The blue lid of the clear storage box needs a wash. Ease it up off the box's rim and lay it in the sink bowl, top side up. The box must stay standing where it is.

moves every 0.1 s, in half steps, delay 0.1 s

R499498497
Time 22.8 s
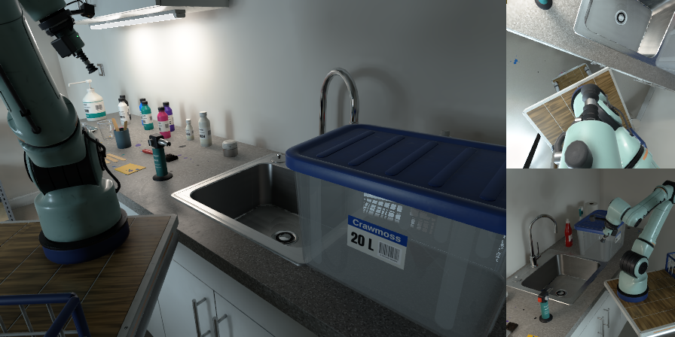C522 R413514445534590526594471480040e431470344

R502498501
R506498513504504501500
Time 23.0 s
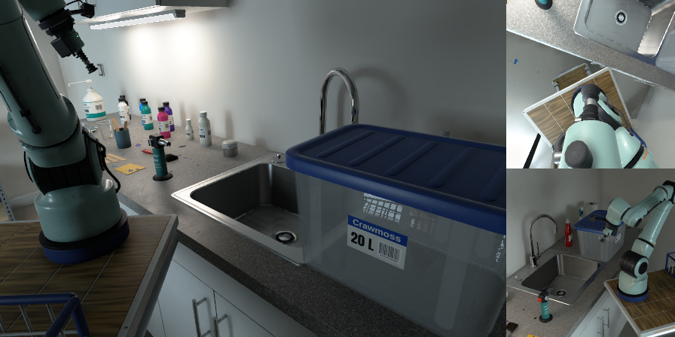C522 R413514445534590526594471480040e431470344

R516498532507510505500
R532498552512514509500e471480519
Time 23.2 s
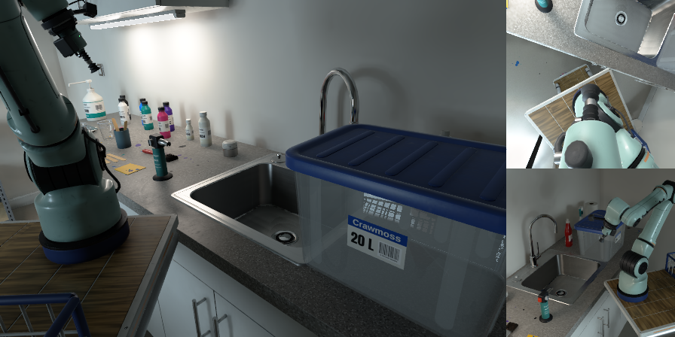C522 R415514448533590527593473476040e430468346

R549498569518518509500e460474526
R571498584522524510500e456470537
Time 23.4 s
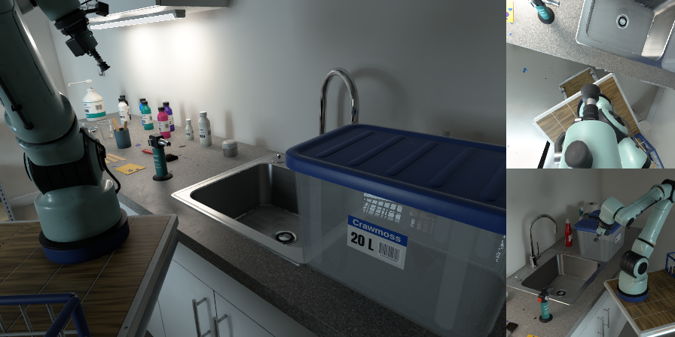C522 R420514456532590531592478468040e425465349

R599498590526530510500e454466549
R627500588531534507500e453464557
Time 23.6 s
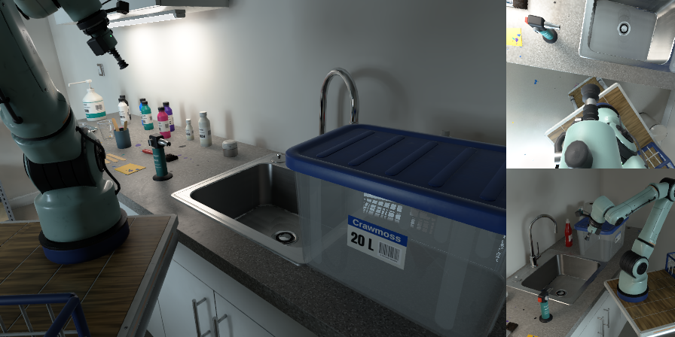C522 R431514466532588535589486456040e420461355

R657504578535536504500e454464566
R683506558534538500500
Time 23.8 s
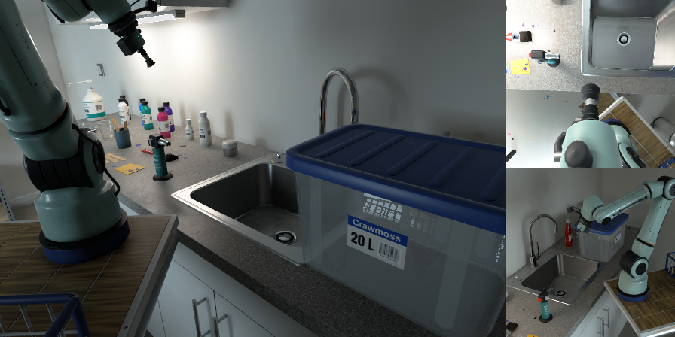C522 R448515475535584541582494443040e416457362

R705510528534538496500
R717512491531536490500
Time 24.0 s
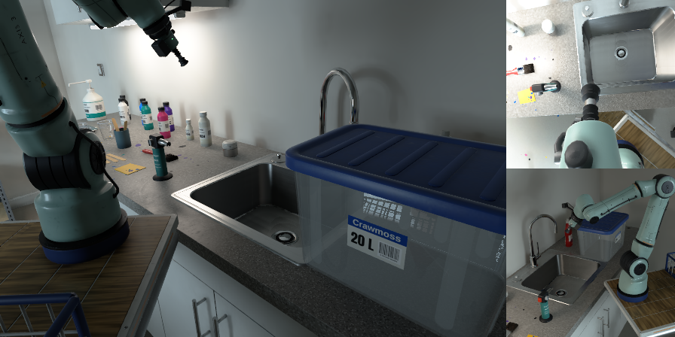C522 R470516479542579545573501431040e413454372

R716514455528534487500
R705516421525532486500
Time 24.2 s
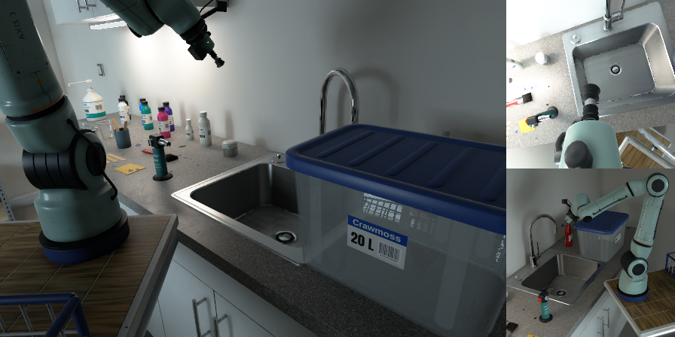C522 R494518475551572547563505423040e411451382

R686516390521528484500
R661514368516524485500
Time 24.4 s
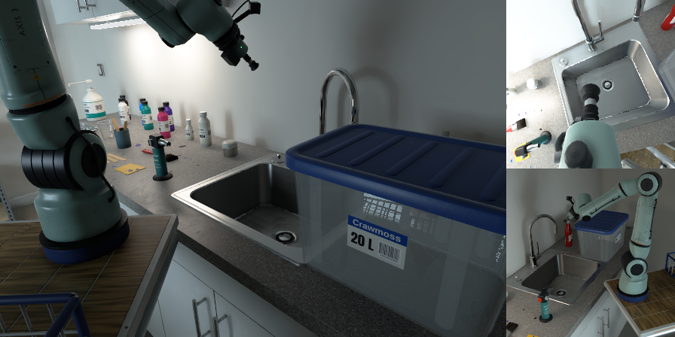C522 R515520463560566546555508417040e413450391

R631512357511520487500e526496567
R603510355506518489500
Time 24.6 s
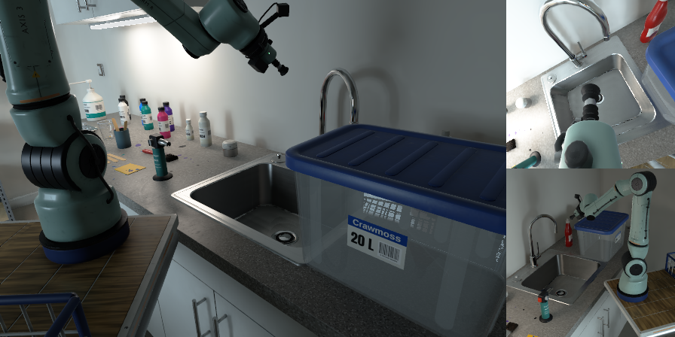C522 R529522448566561544549509413040e415449398

R575512362504516495500
R549508382504510495500
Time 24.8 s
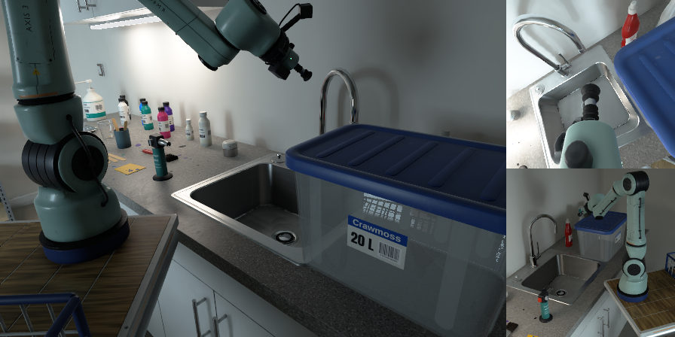C522 R538524433570559541544510411040e419449404

R530506402501508496500
R517504427501506498500
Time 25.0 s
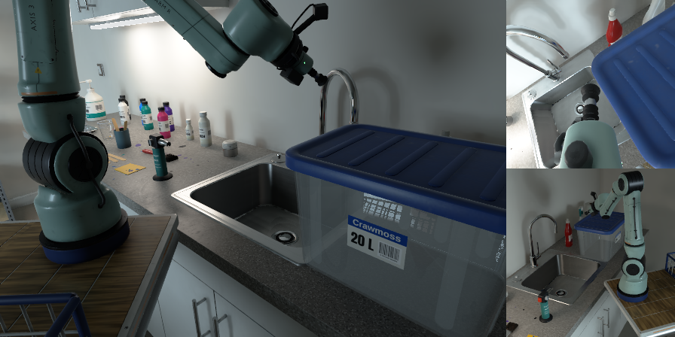C522 R541525422572558539541510409040e422450407

R506502455
R501498481
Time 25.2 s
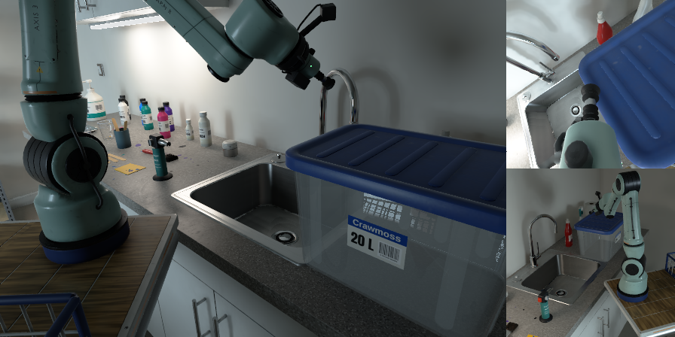C522 R542525417572558538540510409040e424450408

hold
R499498497
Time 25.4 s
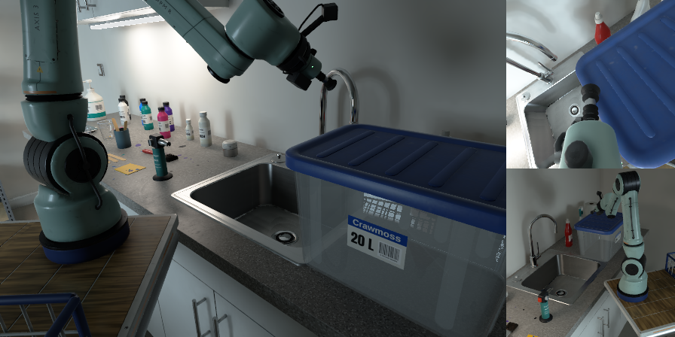C522 R542525416572558538540510409040e424450408

hold
hold
hold
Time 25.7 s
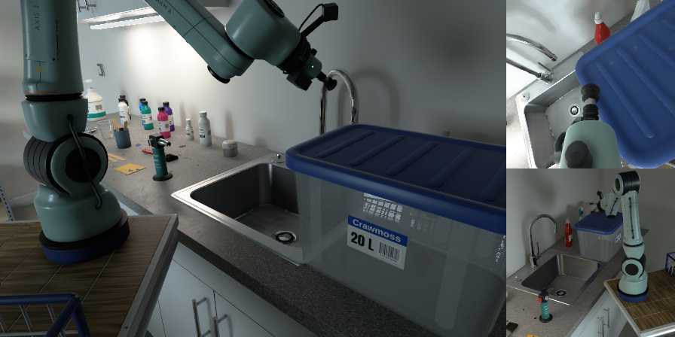C522 R543525416572558538540510409040e424450409

R496498499
hold
R496496499
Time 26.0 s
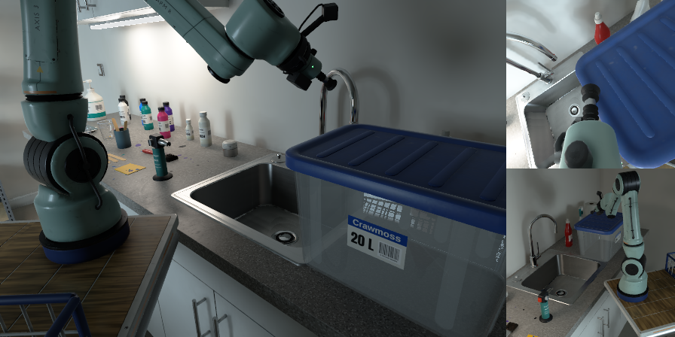C522 R542525416572558538540510409040e424450408

hold
R497498497
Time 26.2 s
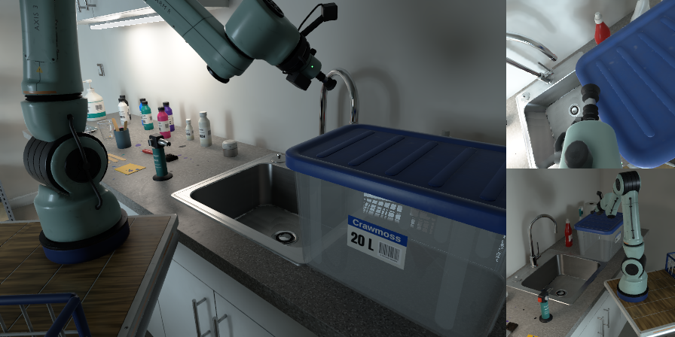C522 R542525416572558538540510409040e423450408

hold
R502498494
R512498485499500502500
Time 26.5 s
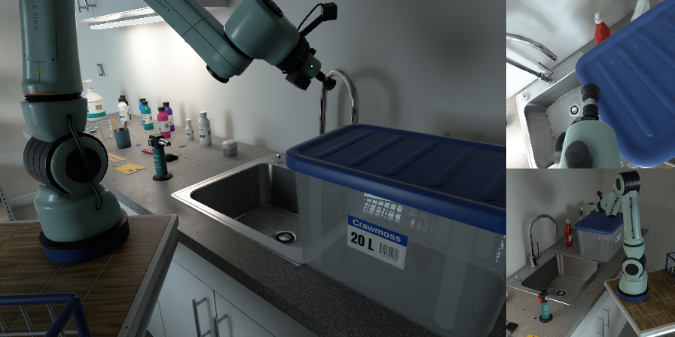C522 R542525416572558538540510409040e424450408

R524498475495500507500
R536498467493500514500e547514545
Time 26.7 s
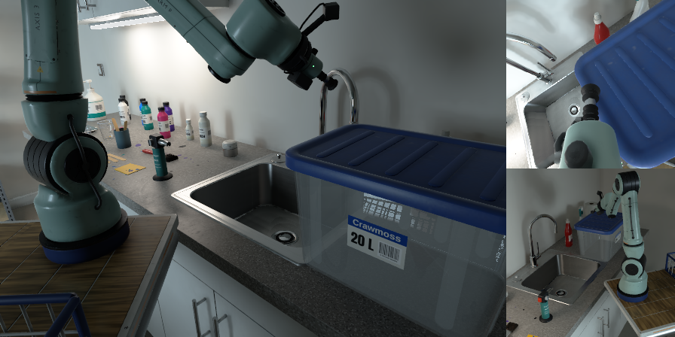C522 R544525414571559538540510409040e427451411

R541500460490500522500e563520554
R543502454485500529500
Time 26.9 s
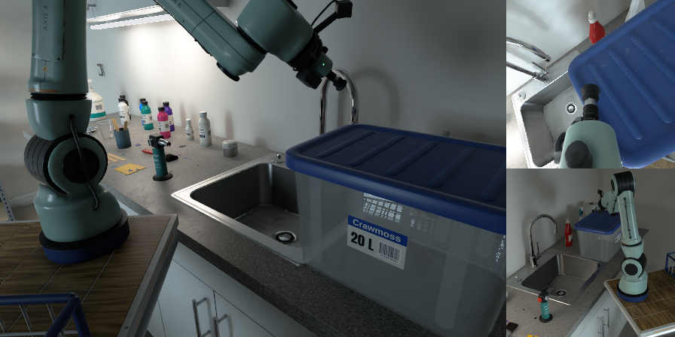C522 R549525410567565536539509409040e434453417

R545504453482500532500
R545506455482500532500
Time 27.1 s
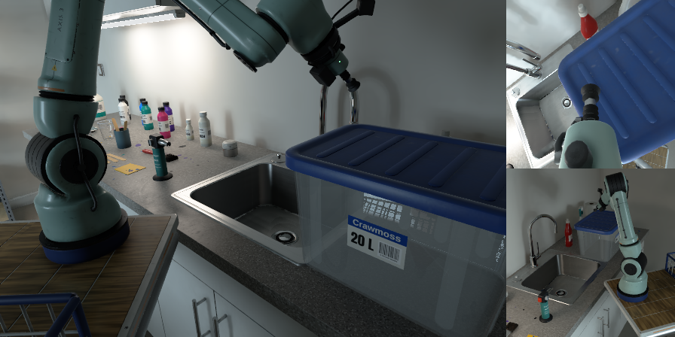C522 R554525405559574531538508408040e443457423

R543508454484500532500
R543510454484500532500
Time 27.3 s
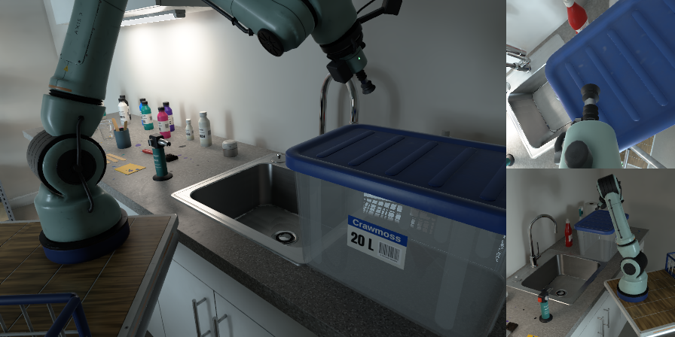C522 R559526400549583526537506407040e453462427

R545510455484500530500
R544514457484500530500
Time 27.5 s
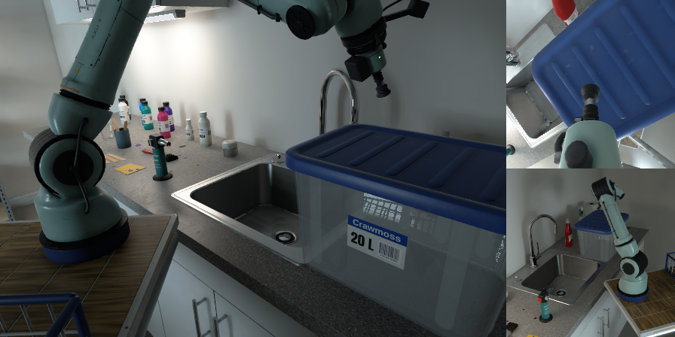C522 R564528395538590520537505407040e464468429

R542518456482500532500
R540522457482500532500
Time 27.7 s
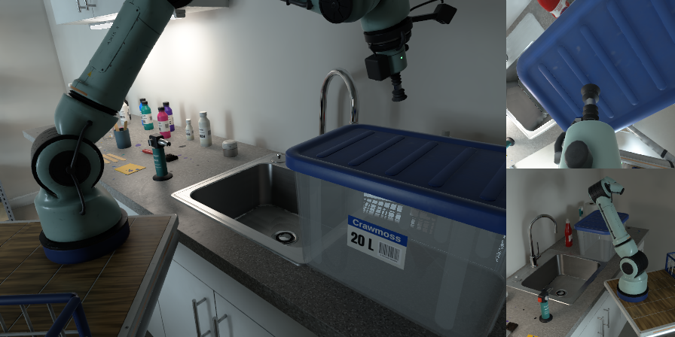C522 R569530391527595514536504407040e474476428

R536528460484500530500
R532536465486500527500
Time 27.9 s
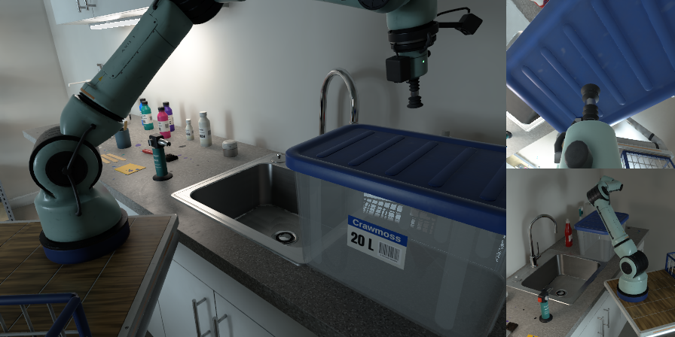C522 R574533386515599508536502407040e484484425

R525540473487500523500
R515538482493500514500
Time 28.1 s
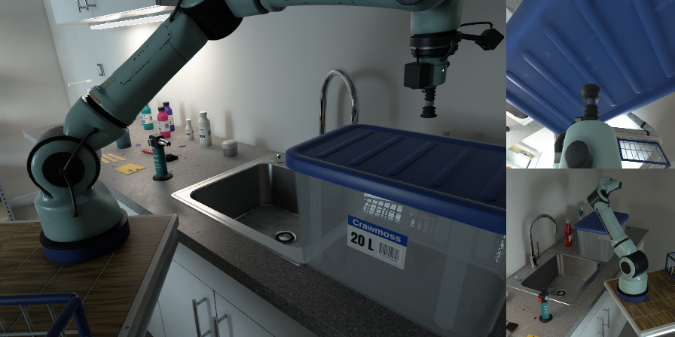C522 R577537382505600502535500407040e490491422

R505530491498500506500
R500514496
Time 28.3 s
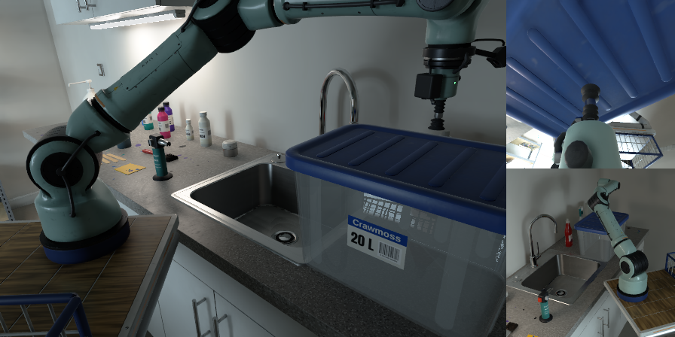C522 R579542381500600500535500406040e492493421

hold
hold
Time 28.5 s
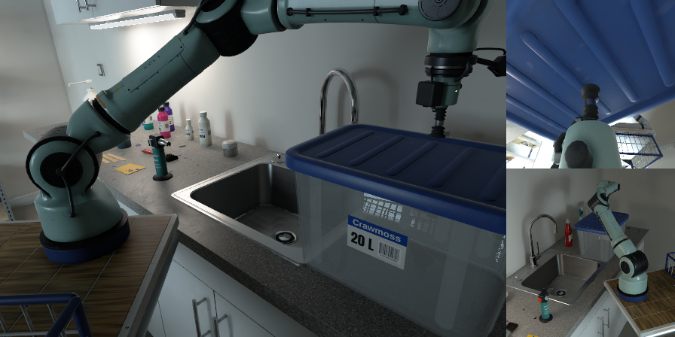C522 R579543381500600500535500406040e493493421

R498512499500500500460
R498528499
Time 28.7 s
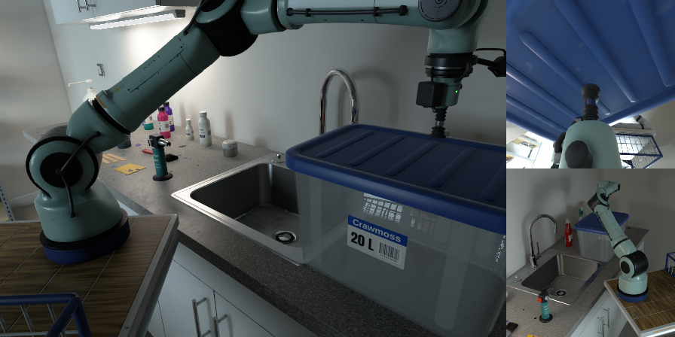C522 R579543381500600500535500406040e493494422

R498534499
R496534499
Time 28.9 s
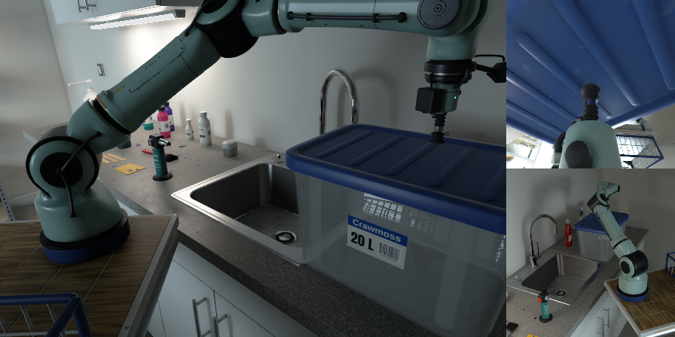C522 R579547381500600500535500406000e493495422

R496528499
R498520499
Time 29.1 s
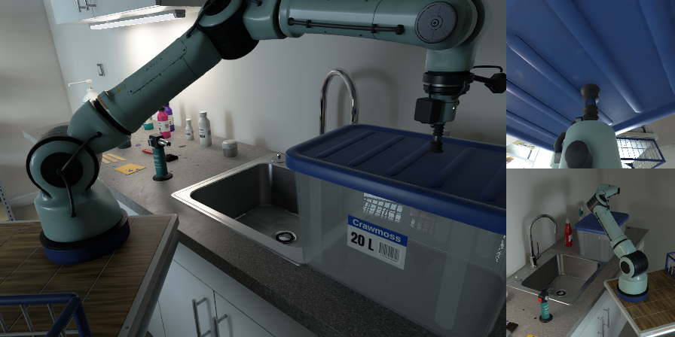C522 R579551381500600500535500406000e494496423

R498514499
R498510499
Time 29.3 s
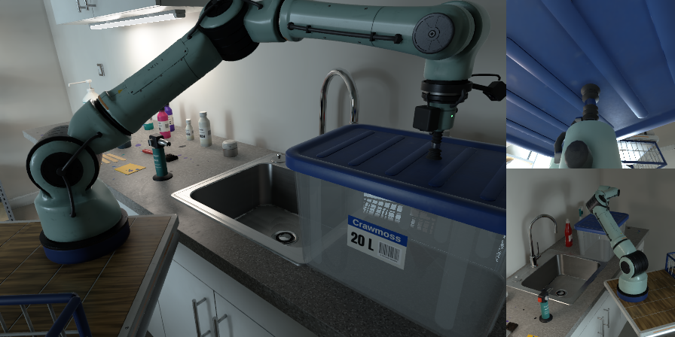C522 R579553381500600500535500406000e494496424

hold
hold
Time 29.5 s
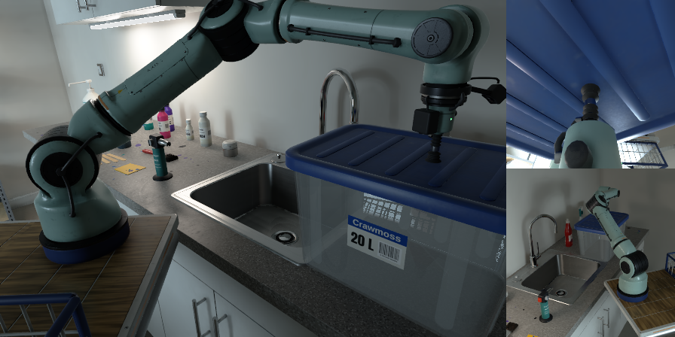C522 R579553381500600500535500406000e494496423

R498500499
R498494499
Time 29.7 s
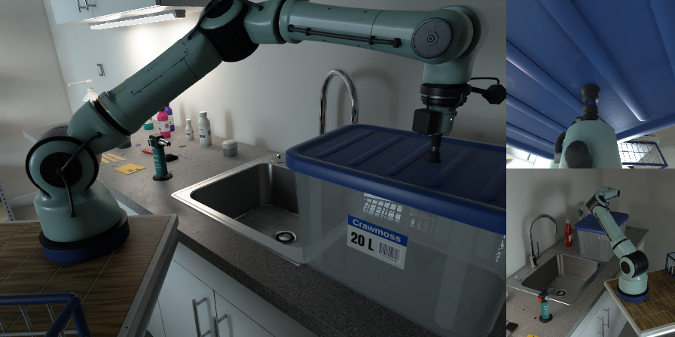C522 R579553381500600500535500406000e494496423

R498484499
R499472497
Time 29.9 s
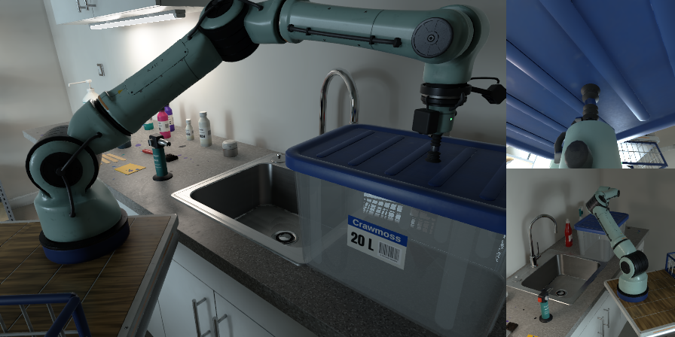C522 R579552381500600500535500406000e494496423

R499462497
R499456497
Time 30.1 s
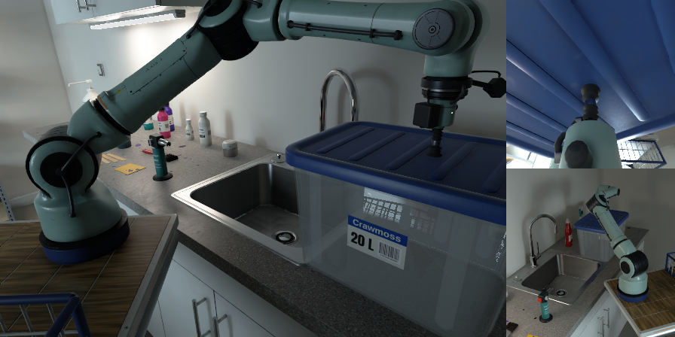C522 R579549381500600500535500406000e493495423

R498454499
R496456499
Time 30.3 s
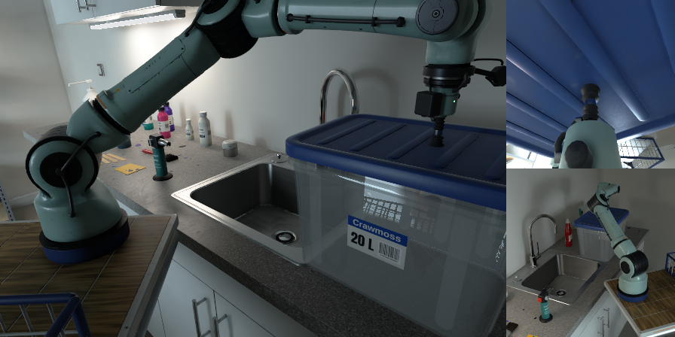C522 R579544381500600500535500406000e493494422

R497470497
hold
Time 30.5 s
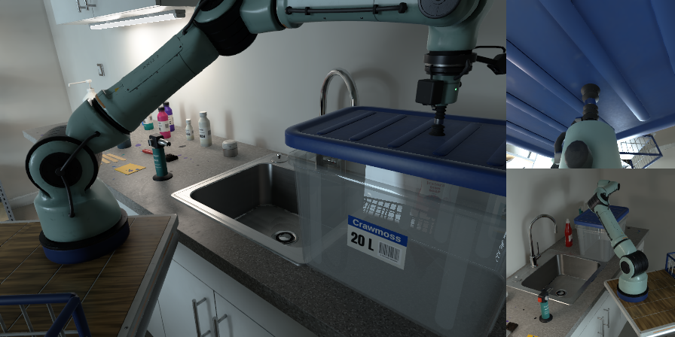C522 R579541381500600500535500406000e492493421

hold
hold
R485494511
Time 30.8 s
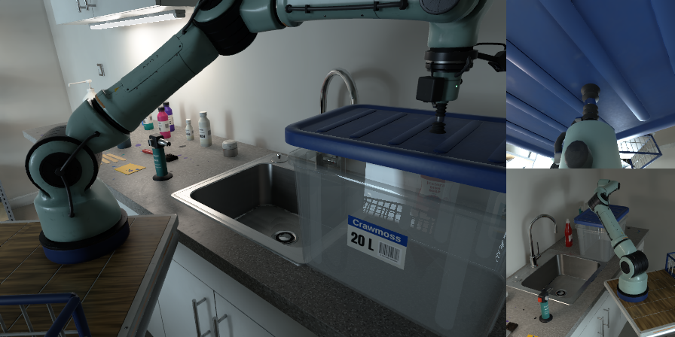C522 R579541381500600500535500406000e492493421

R471490527
R455486547
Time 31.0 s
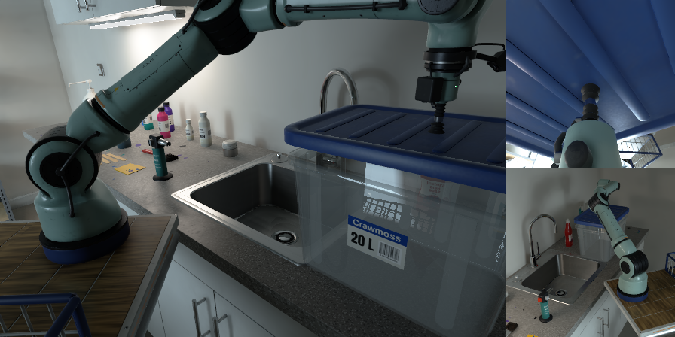C522 R577540383500600500535500406000e489490424

R443486562
R432484573
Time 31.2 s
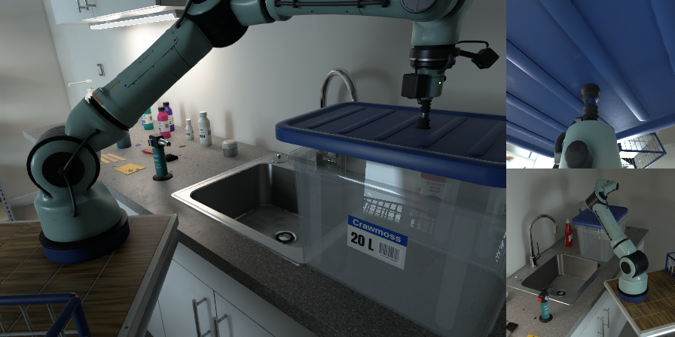C522 R572539389500600500535500406000e483485431

R429482576e428458561
R430482578
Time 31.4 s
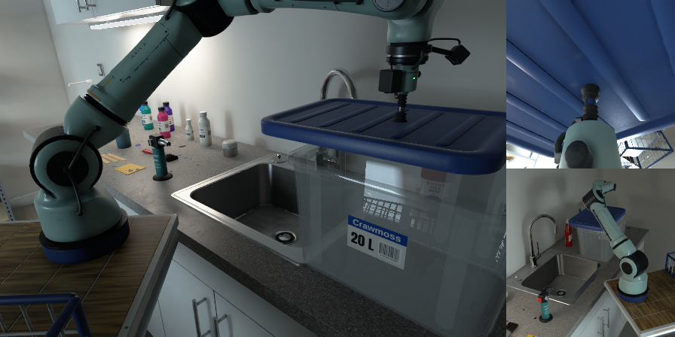C522 R564538398501600500535500406000e475480438

R429482580
R427484580
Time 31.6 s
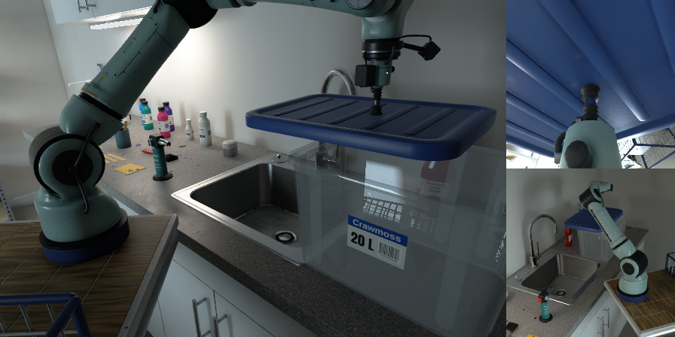C522 R557536407501600500535500406000e466476443

R427486580501498503500
R429488580
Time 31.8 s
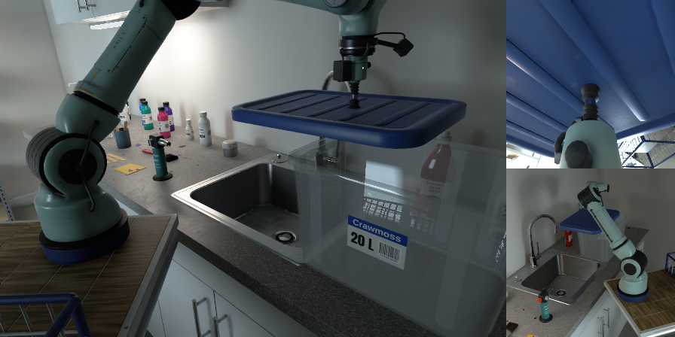C522 R549535416500600500535500406000e457472447

R430488578500498500500
R430490578
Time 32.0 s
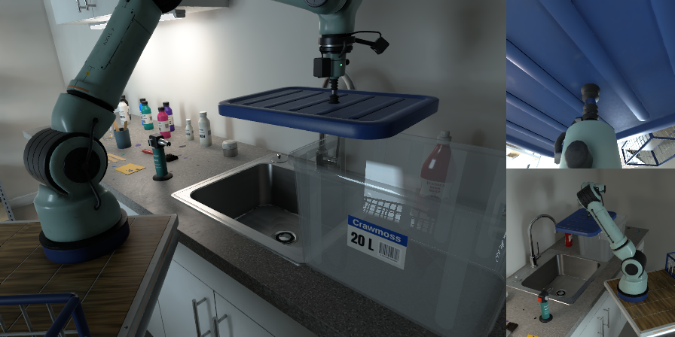C522 R541534425500600500536500407000e448468449

R427492580
R427494580e427484513
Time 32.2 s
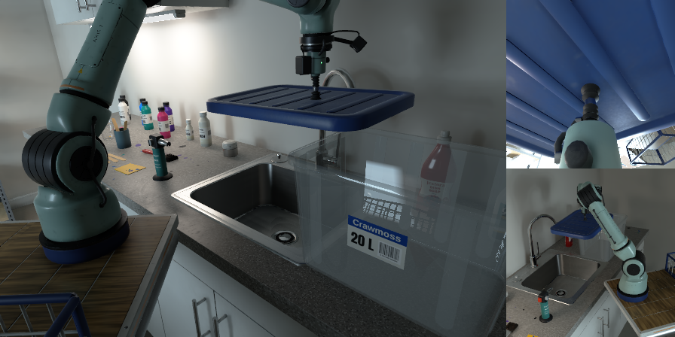C522 R533534434501600500536499407000e439465450

R430498578501498503500
R432510579
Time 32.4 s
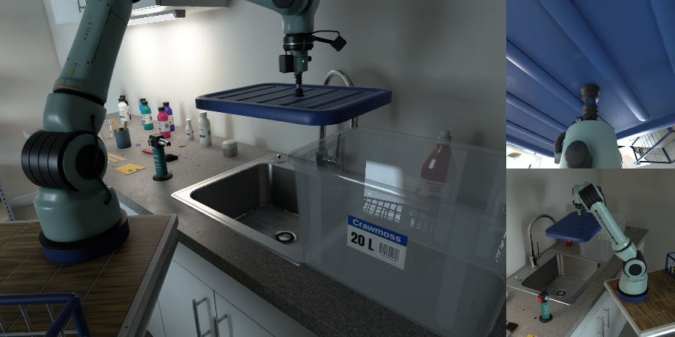C522 R525533443501600500536499407000e431464452

R433524575
R442548564
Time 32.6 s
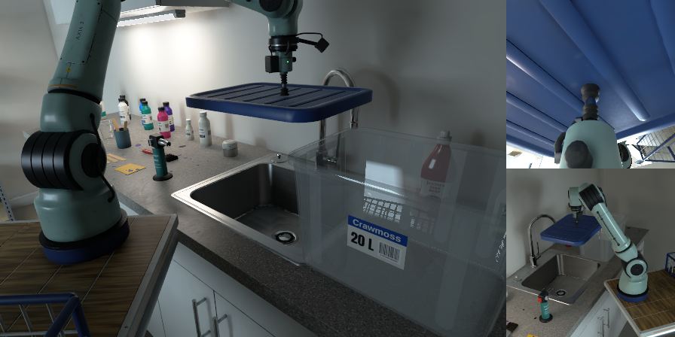C522 R518535452500600500537500407000e424463453

R453570551
R468586533
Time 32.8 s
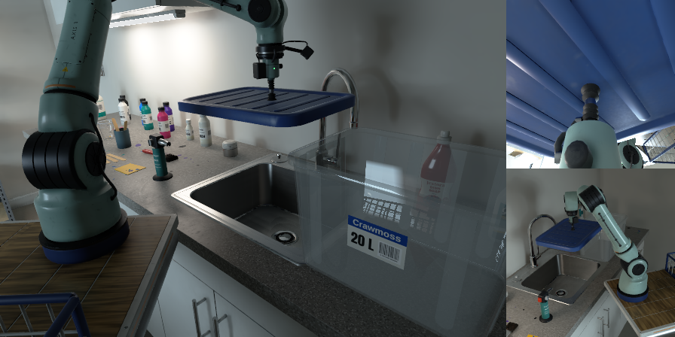C522 R512542459500600500537500407000e421464456

R483596517
R499602508
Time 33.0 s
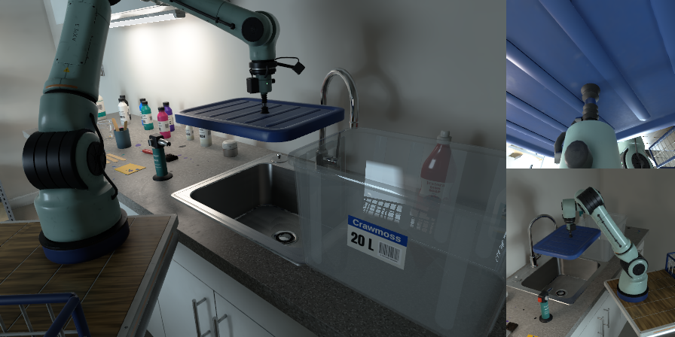C522 R509553463500600500537500407000e423467460

R512602507
R524598509e552548549
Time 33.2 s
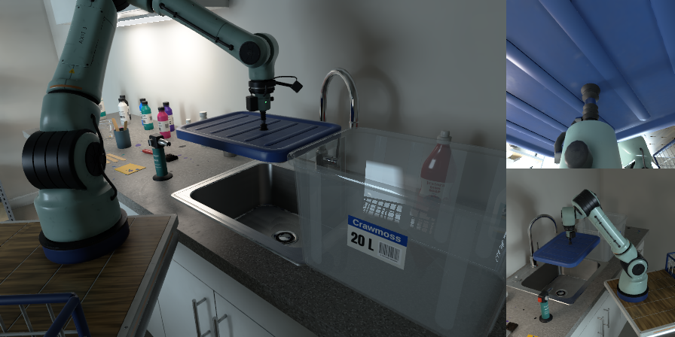C522 R510565464500600500537500407000e428471464

R531596514
R536598518
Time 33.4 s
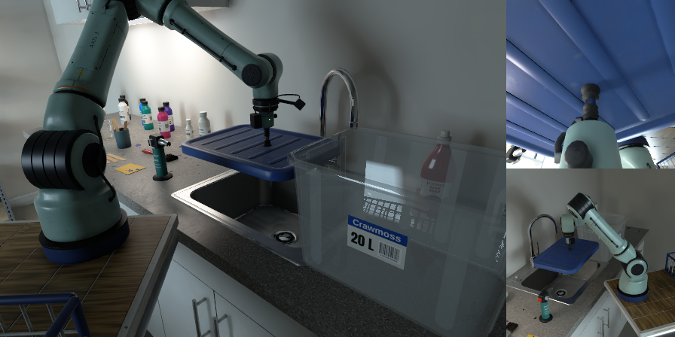C522 R512576465499600500537500407000e434477470

R536596518
R535596522
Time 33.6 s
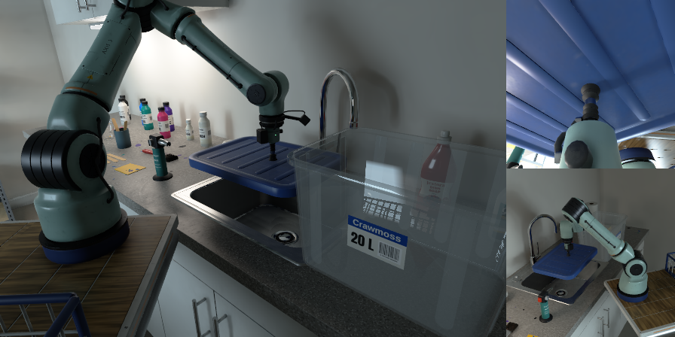C522 R516587467499600499537500407000e441485474

R530596522
R525598518
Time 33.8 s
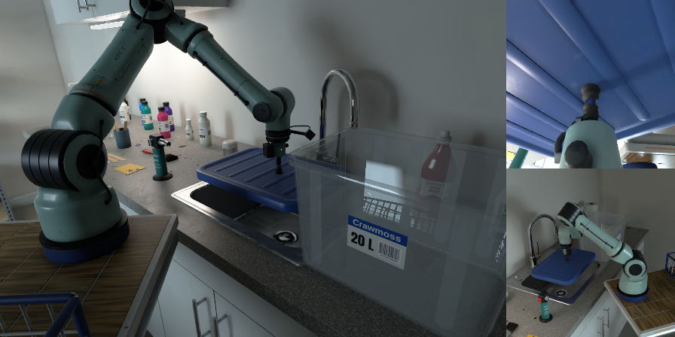C522 R520598470499600499537500407000e447492478

R518600515
R510602508
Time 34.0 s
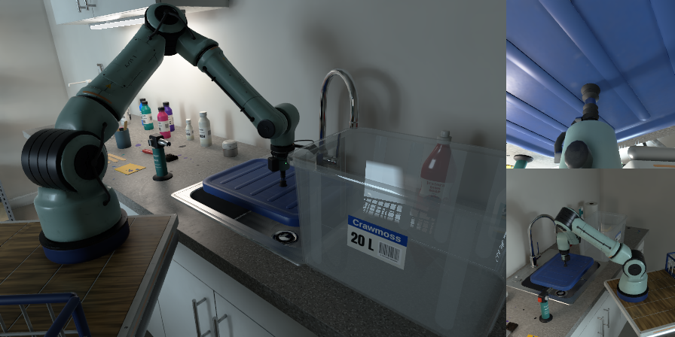C522 R523610472499600499537500407000e452500481

R504604501e539570521
R502602501
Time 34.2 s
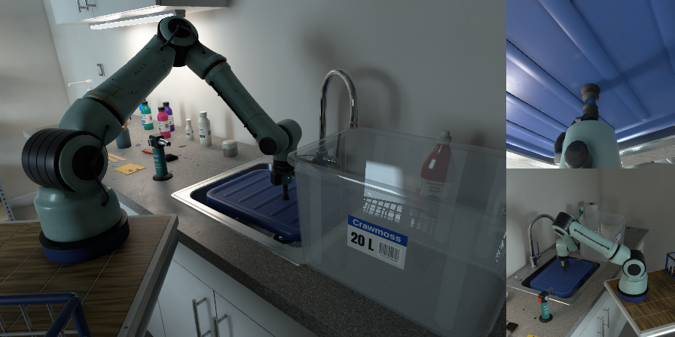C522 R523622472499600500537500407000e457508483

R500600500
R501588498
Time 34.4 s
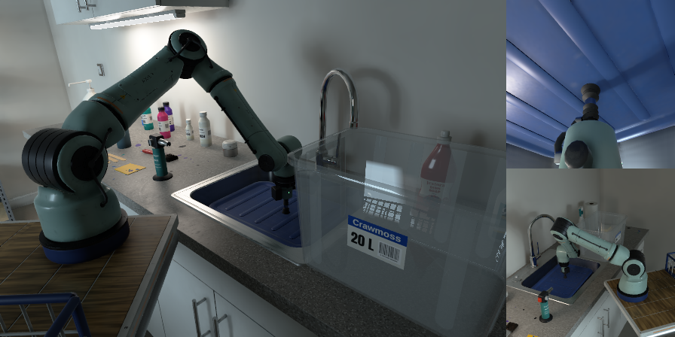C522 R523634473499600499537500407000e461516485

R501574498
R498556499
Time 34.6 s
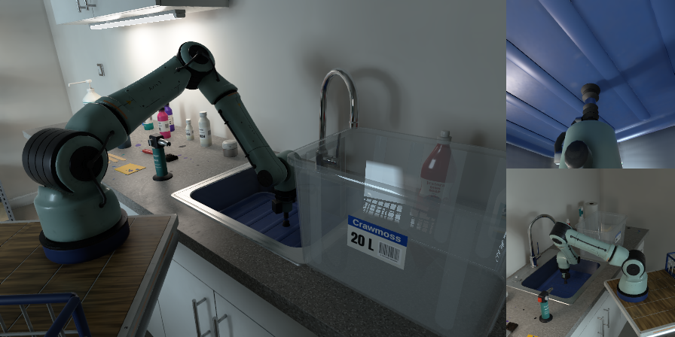C522 R524643473499600500537500407000e464522485

R498540499
R500526500
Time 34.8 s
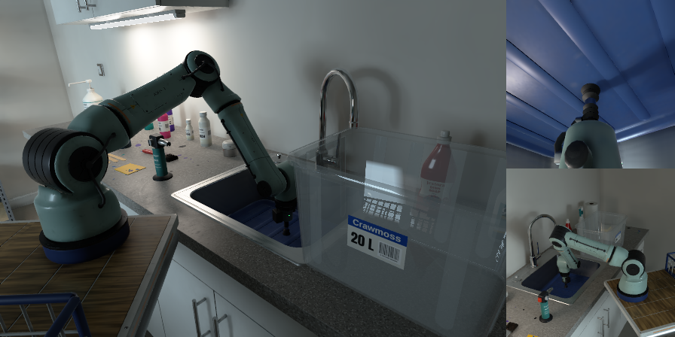C522 R523649473500600500537500407000e466526486

R500516500
R499508497
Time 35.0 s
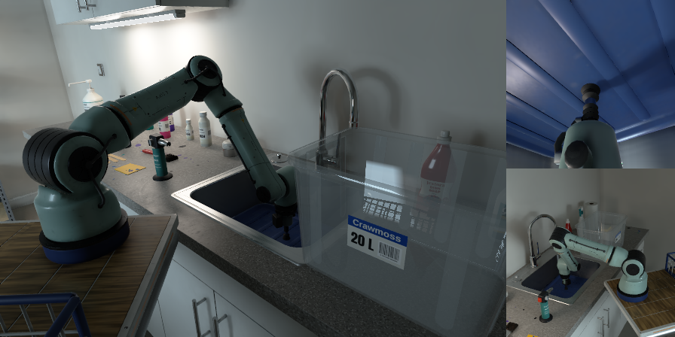C522 R524652473500600500537500407000e466527486

hold
hold
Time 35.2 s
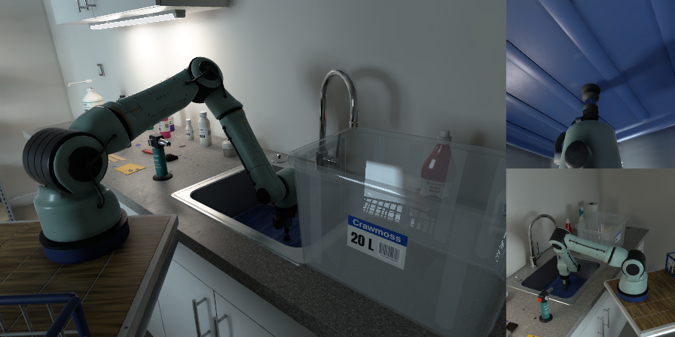C522 R524653473500600500537500407000e466528486

R499502497500500500530
R499500497
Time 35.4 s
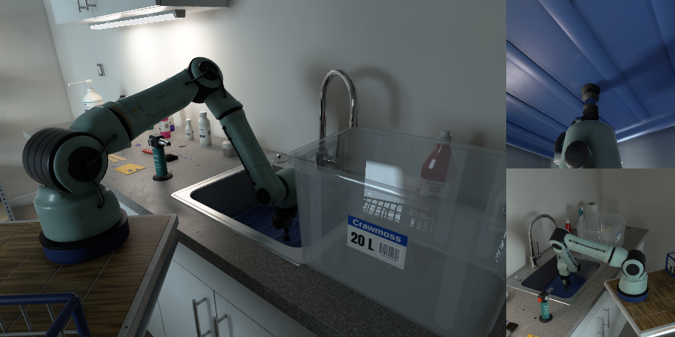C522 R524653473500600500537500407000e466528486

R499498497
R499494497
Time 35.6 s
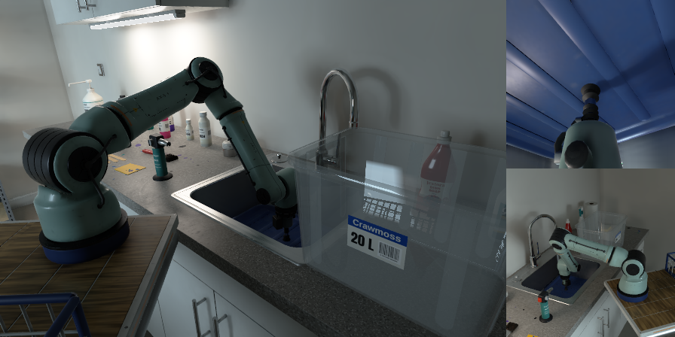C522 R524653473500600500537500407040e466527486

R499476497
R499456497
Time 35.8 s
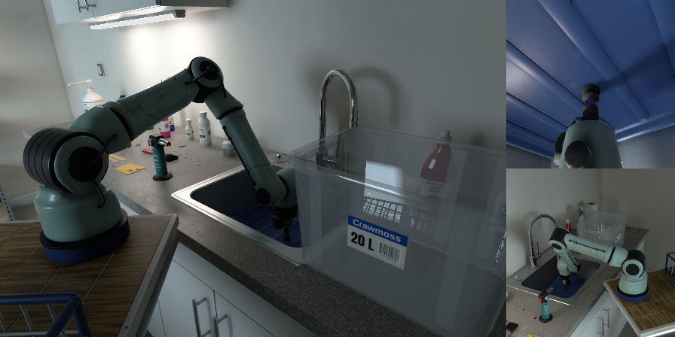C522 R524651473500600500537500407040e466526485

R498432499
R498412499501500498500e467438496
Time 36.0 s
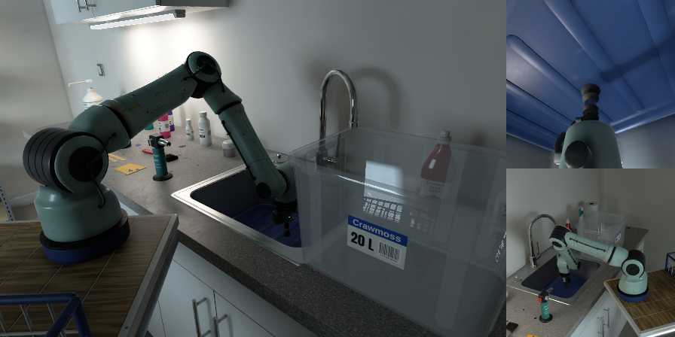C522 R524644473500600500537500407040e464520485

R497398497502500494500
R495396496505500491500
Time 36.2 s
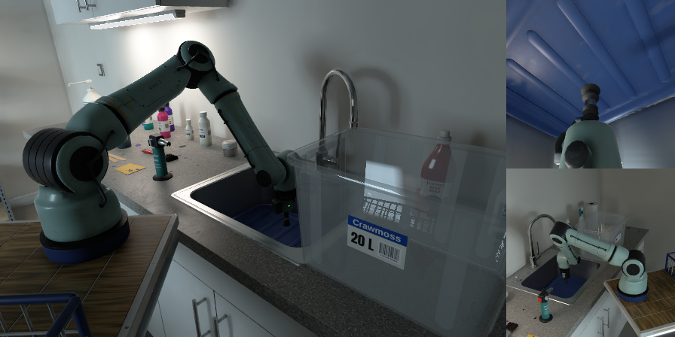C522 R523633473502600501537500407040e460512484

R493394495509500488500
R491396495509500486500
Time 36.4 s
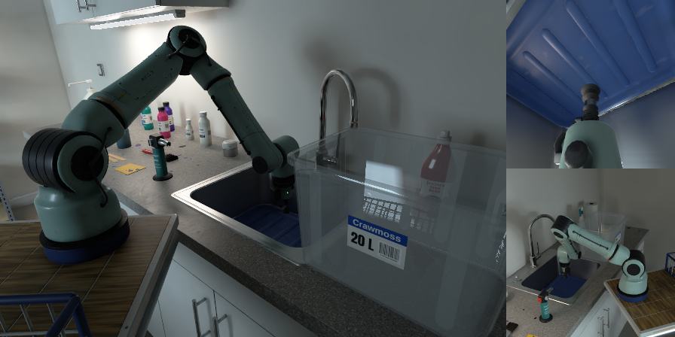C522 R523622472507600504537501407040e455502481

R488396491509500486500
R483396489509500486500
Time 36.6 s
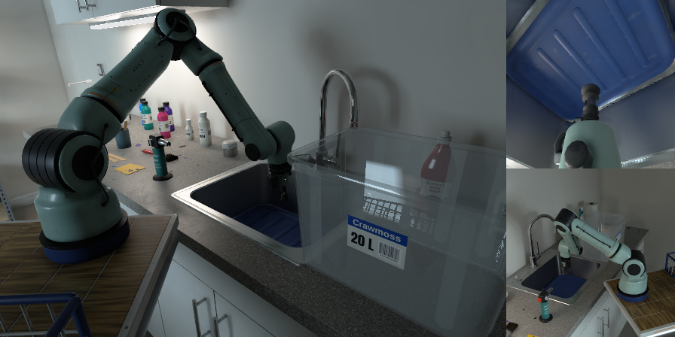C522 R522610472512599508537503407040e450492477

R478400485507500486500e442420455
R473408481507500486500e441426452
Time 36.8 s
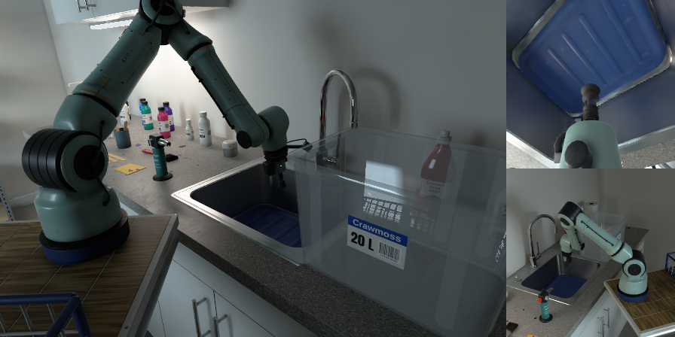C522 R520599470518598511537504407040e444483472

R473426481505500491500
R478448483503500497500
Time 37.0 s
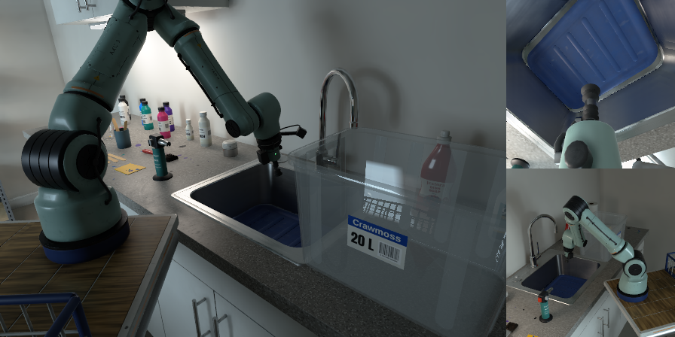C522 R517591468521597513537504407040e438476466

R486474491501500498500
hold
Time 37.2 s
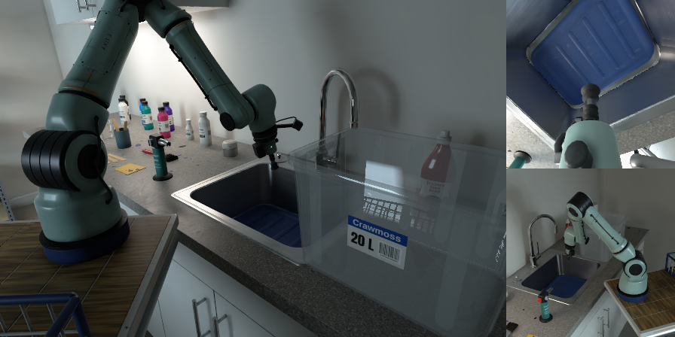C522 R515588467522597514537505407040e436473464

R498498499
hold
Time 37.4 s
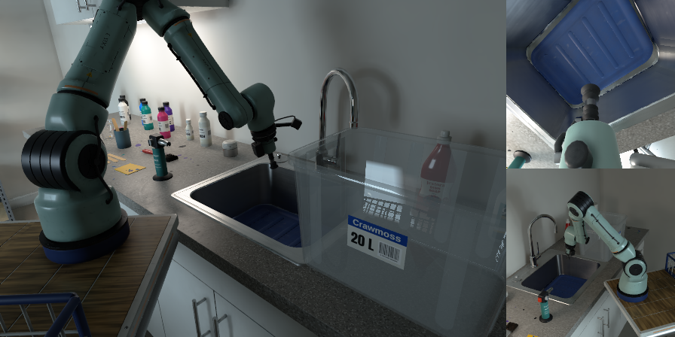C522 R515588467522597513537504407040e436473464

hold
hold
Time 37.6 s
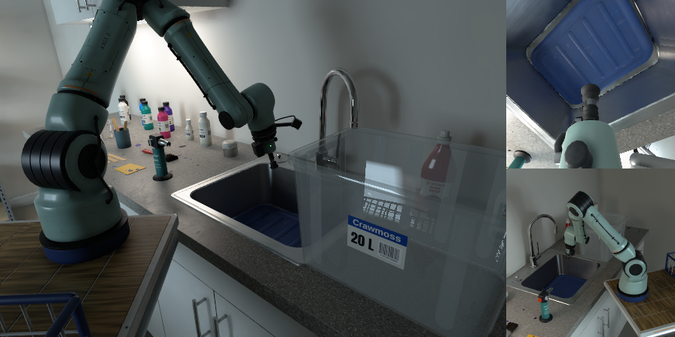C522 R515588468522597513538504407040e436473464

hold
hold
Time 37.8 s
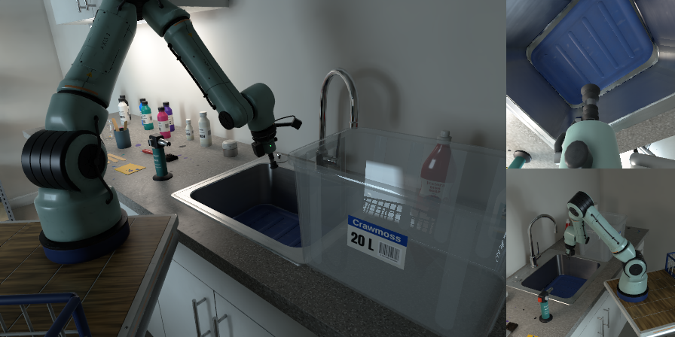C522 R515588468522597513538504407040e436473464

hold
hold
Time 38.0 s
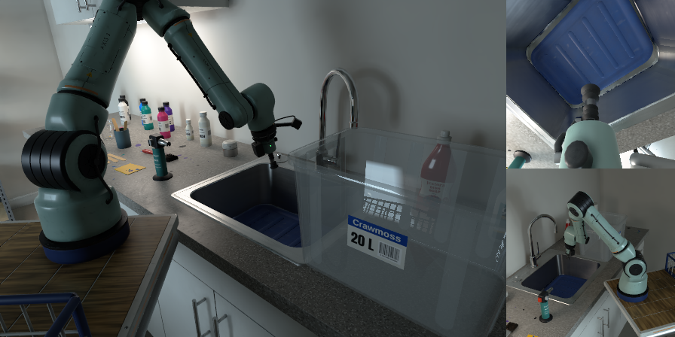C522 R515588468522597513538504407040e436473464

hold
hold
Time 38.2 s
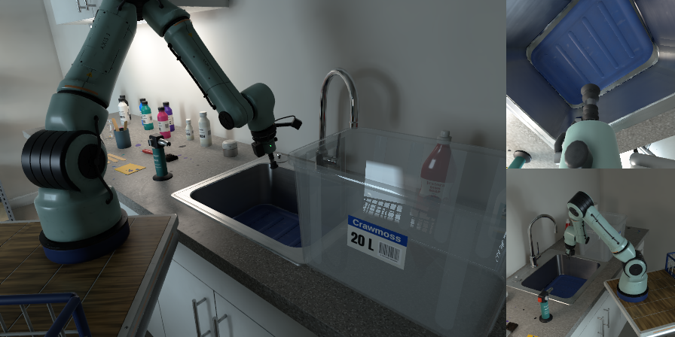C522 R515588468522597513538504407040e436473464

done
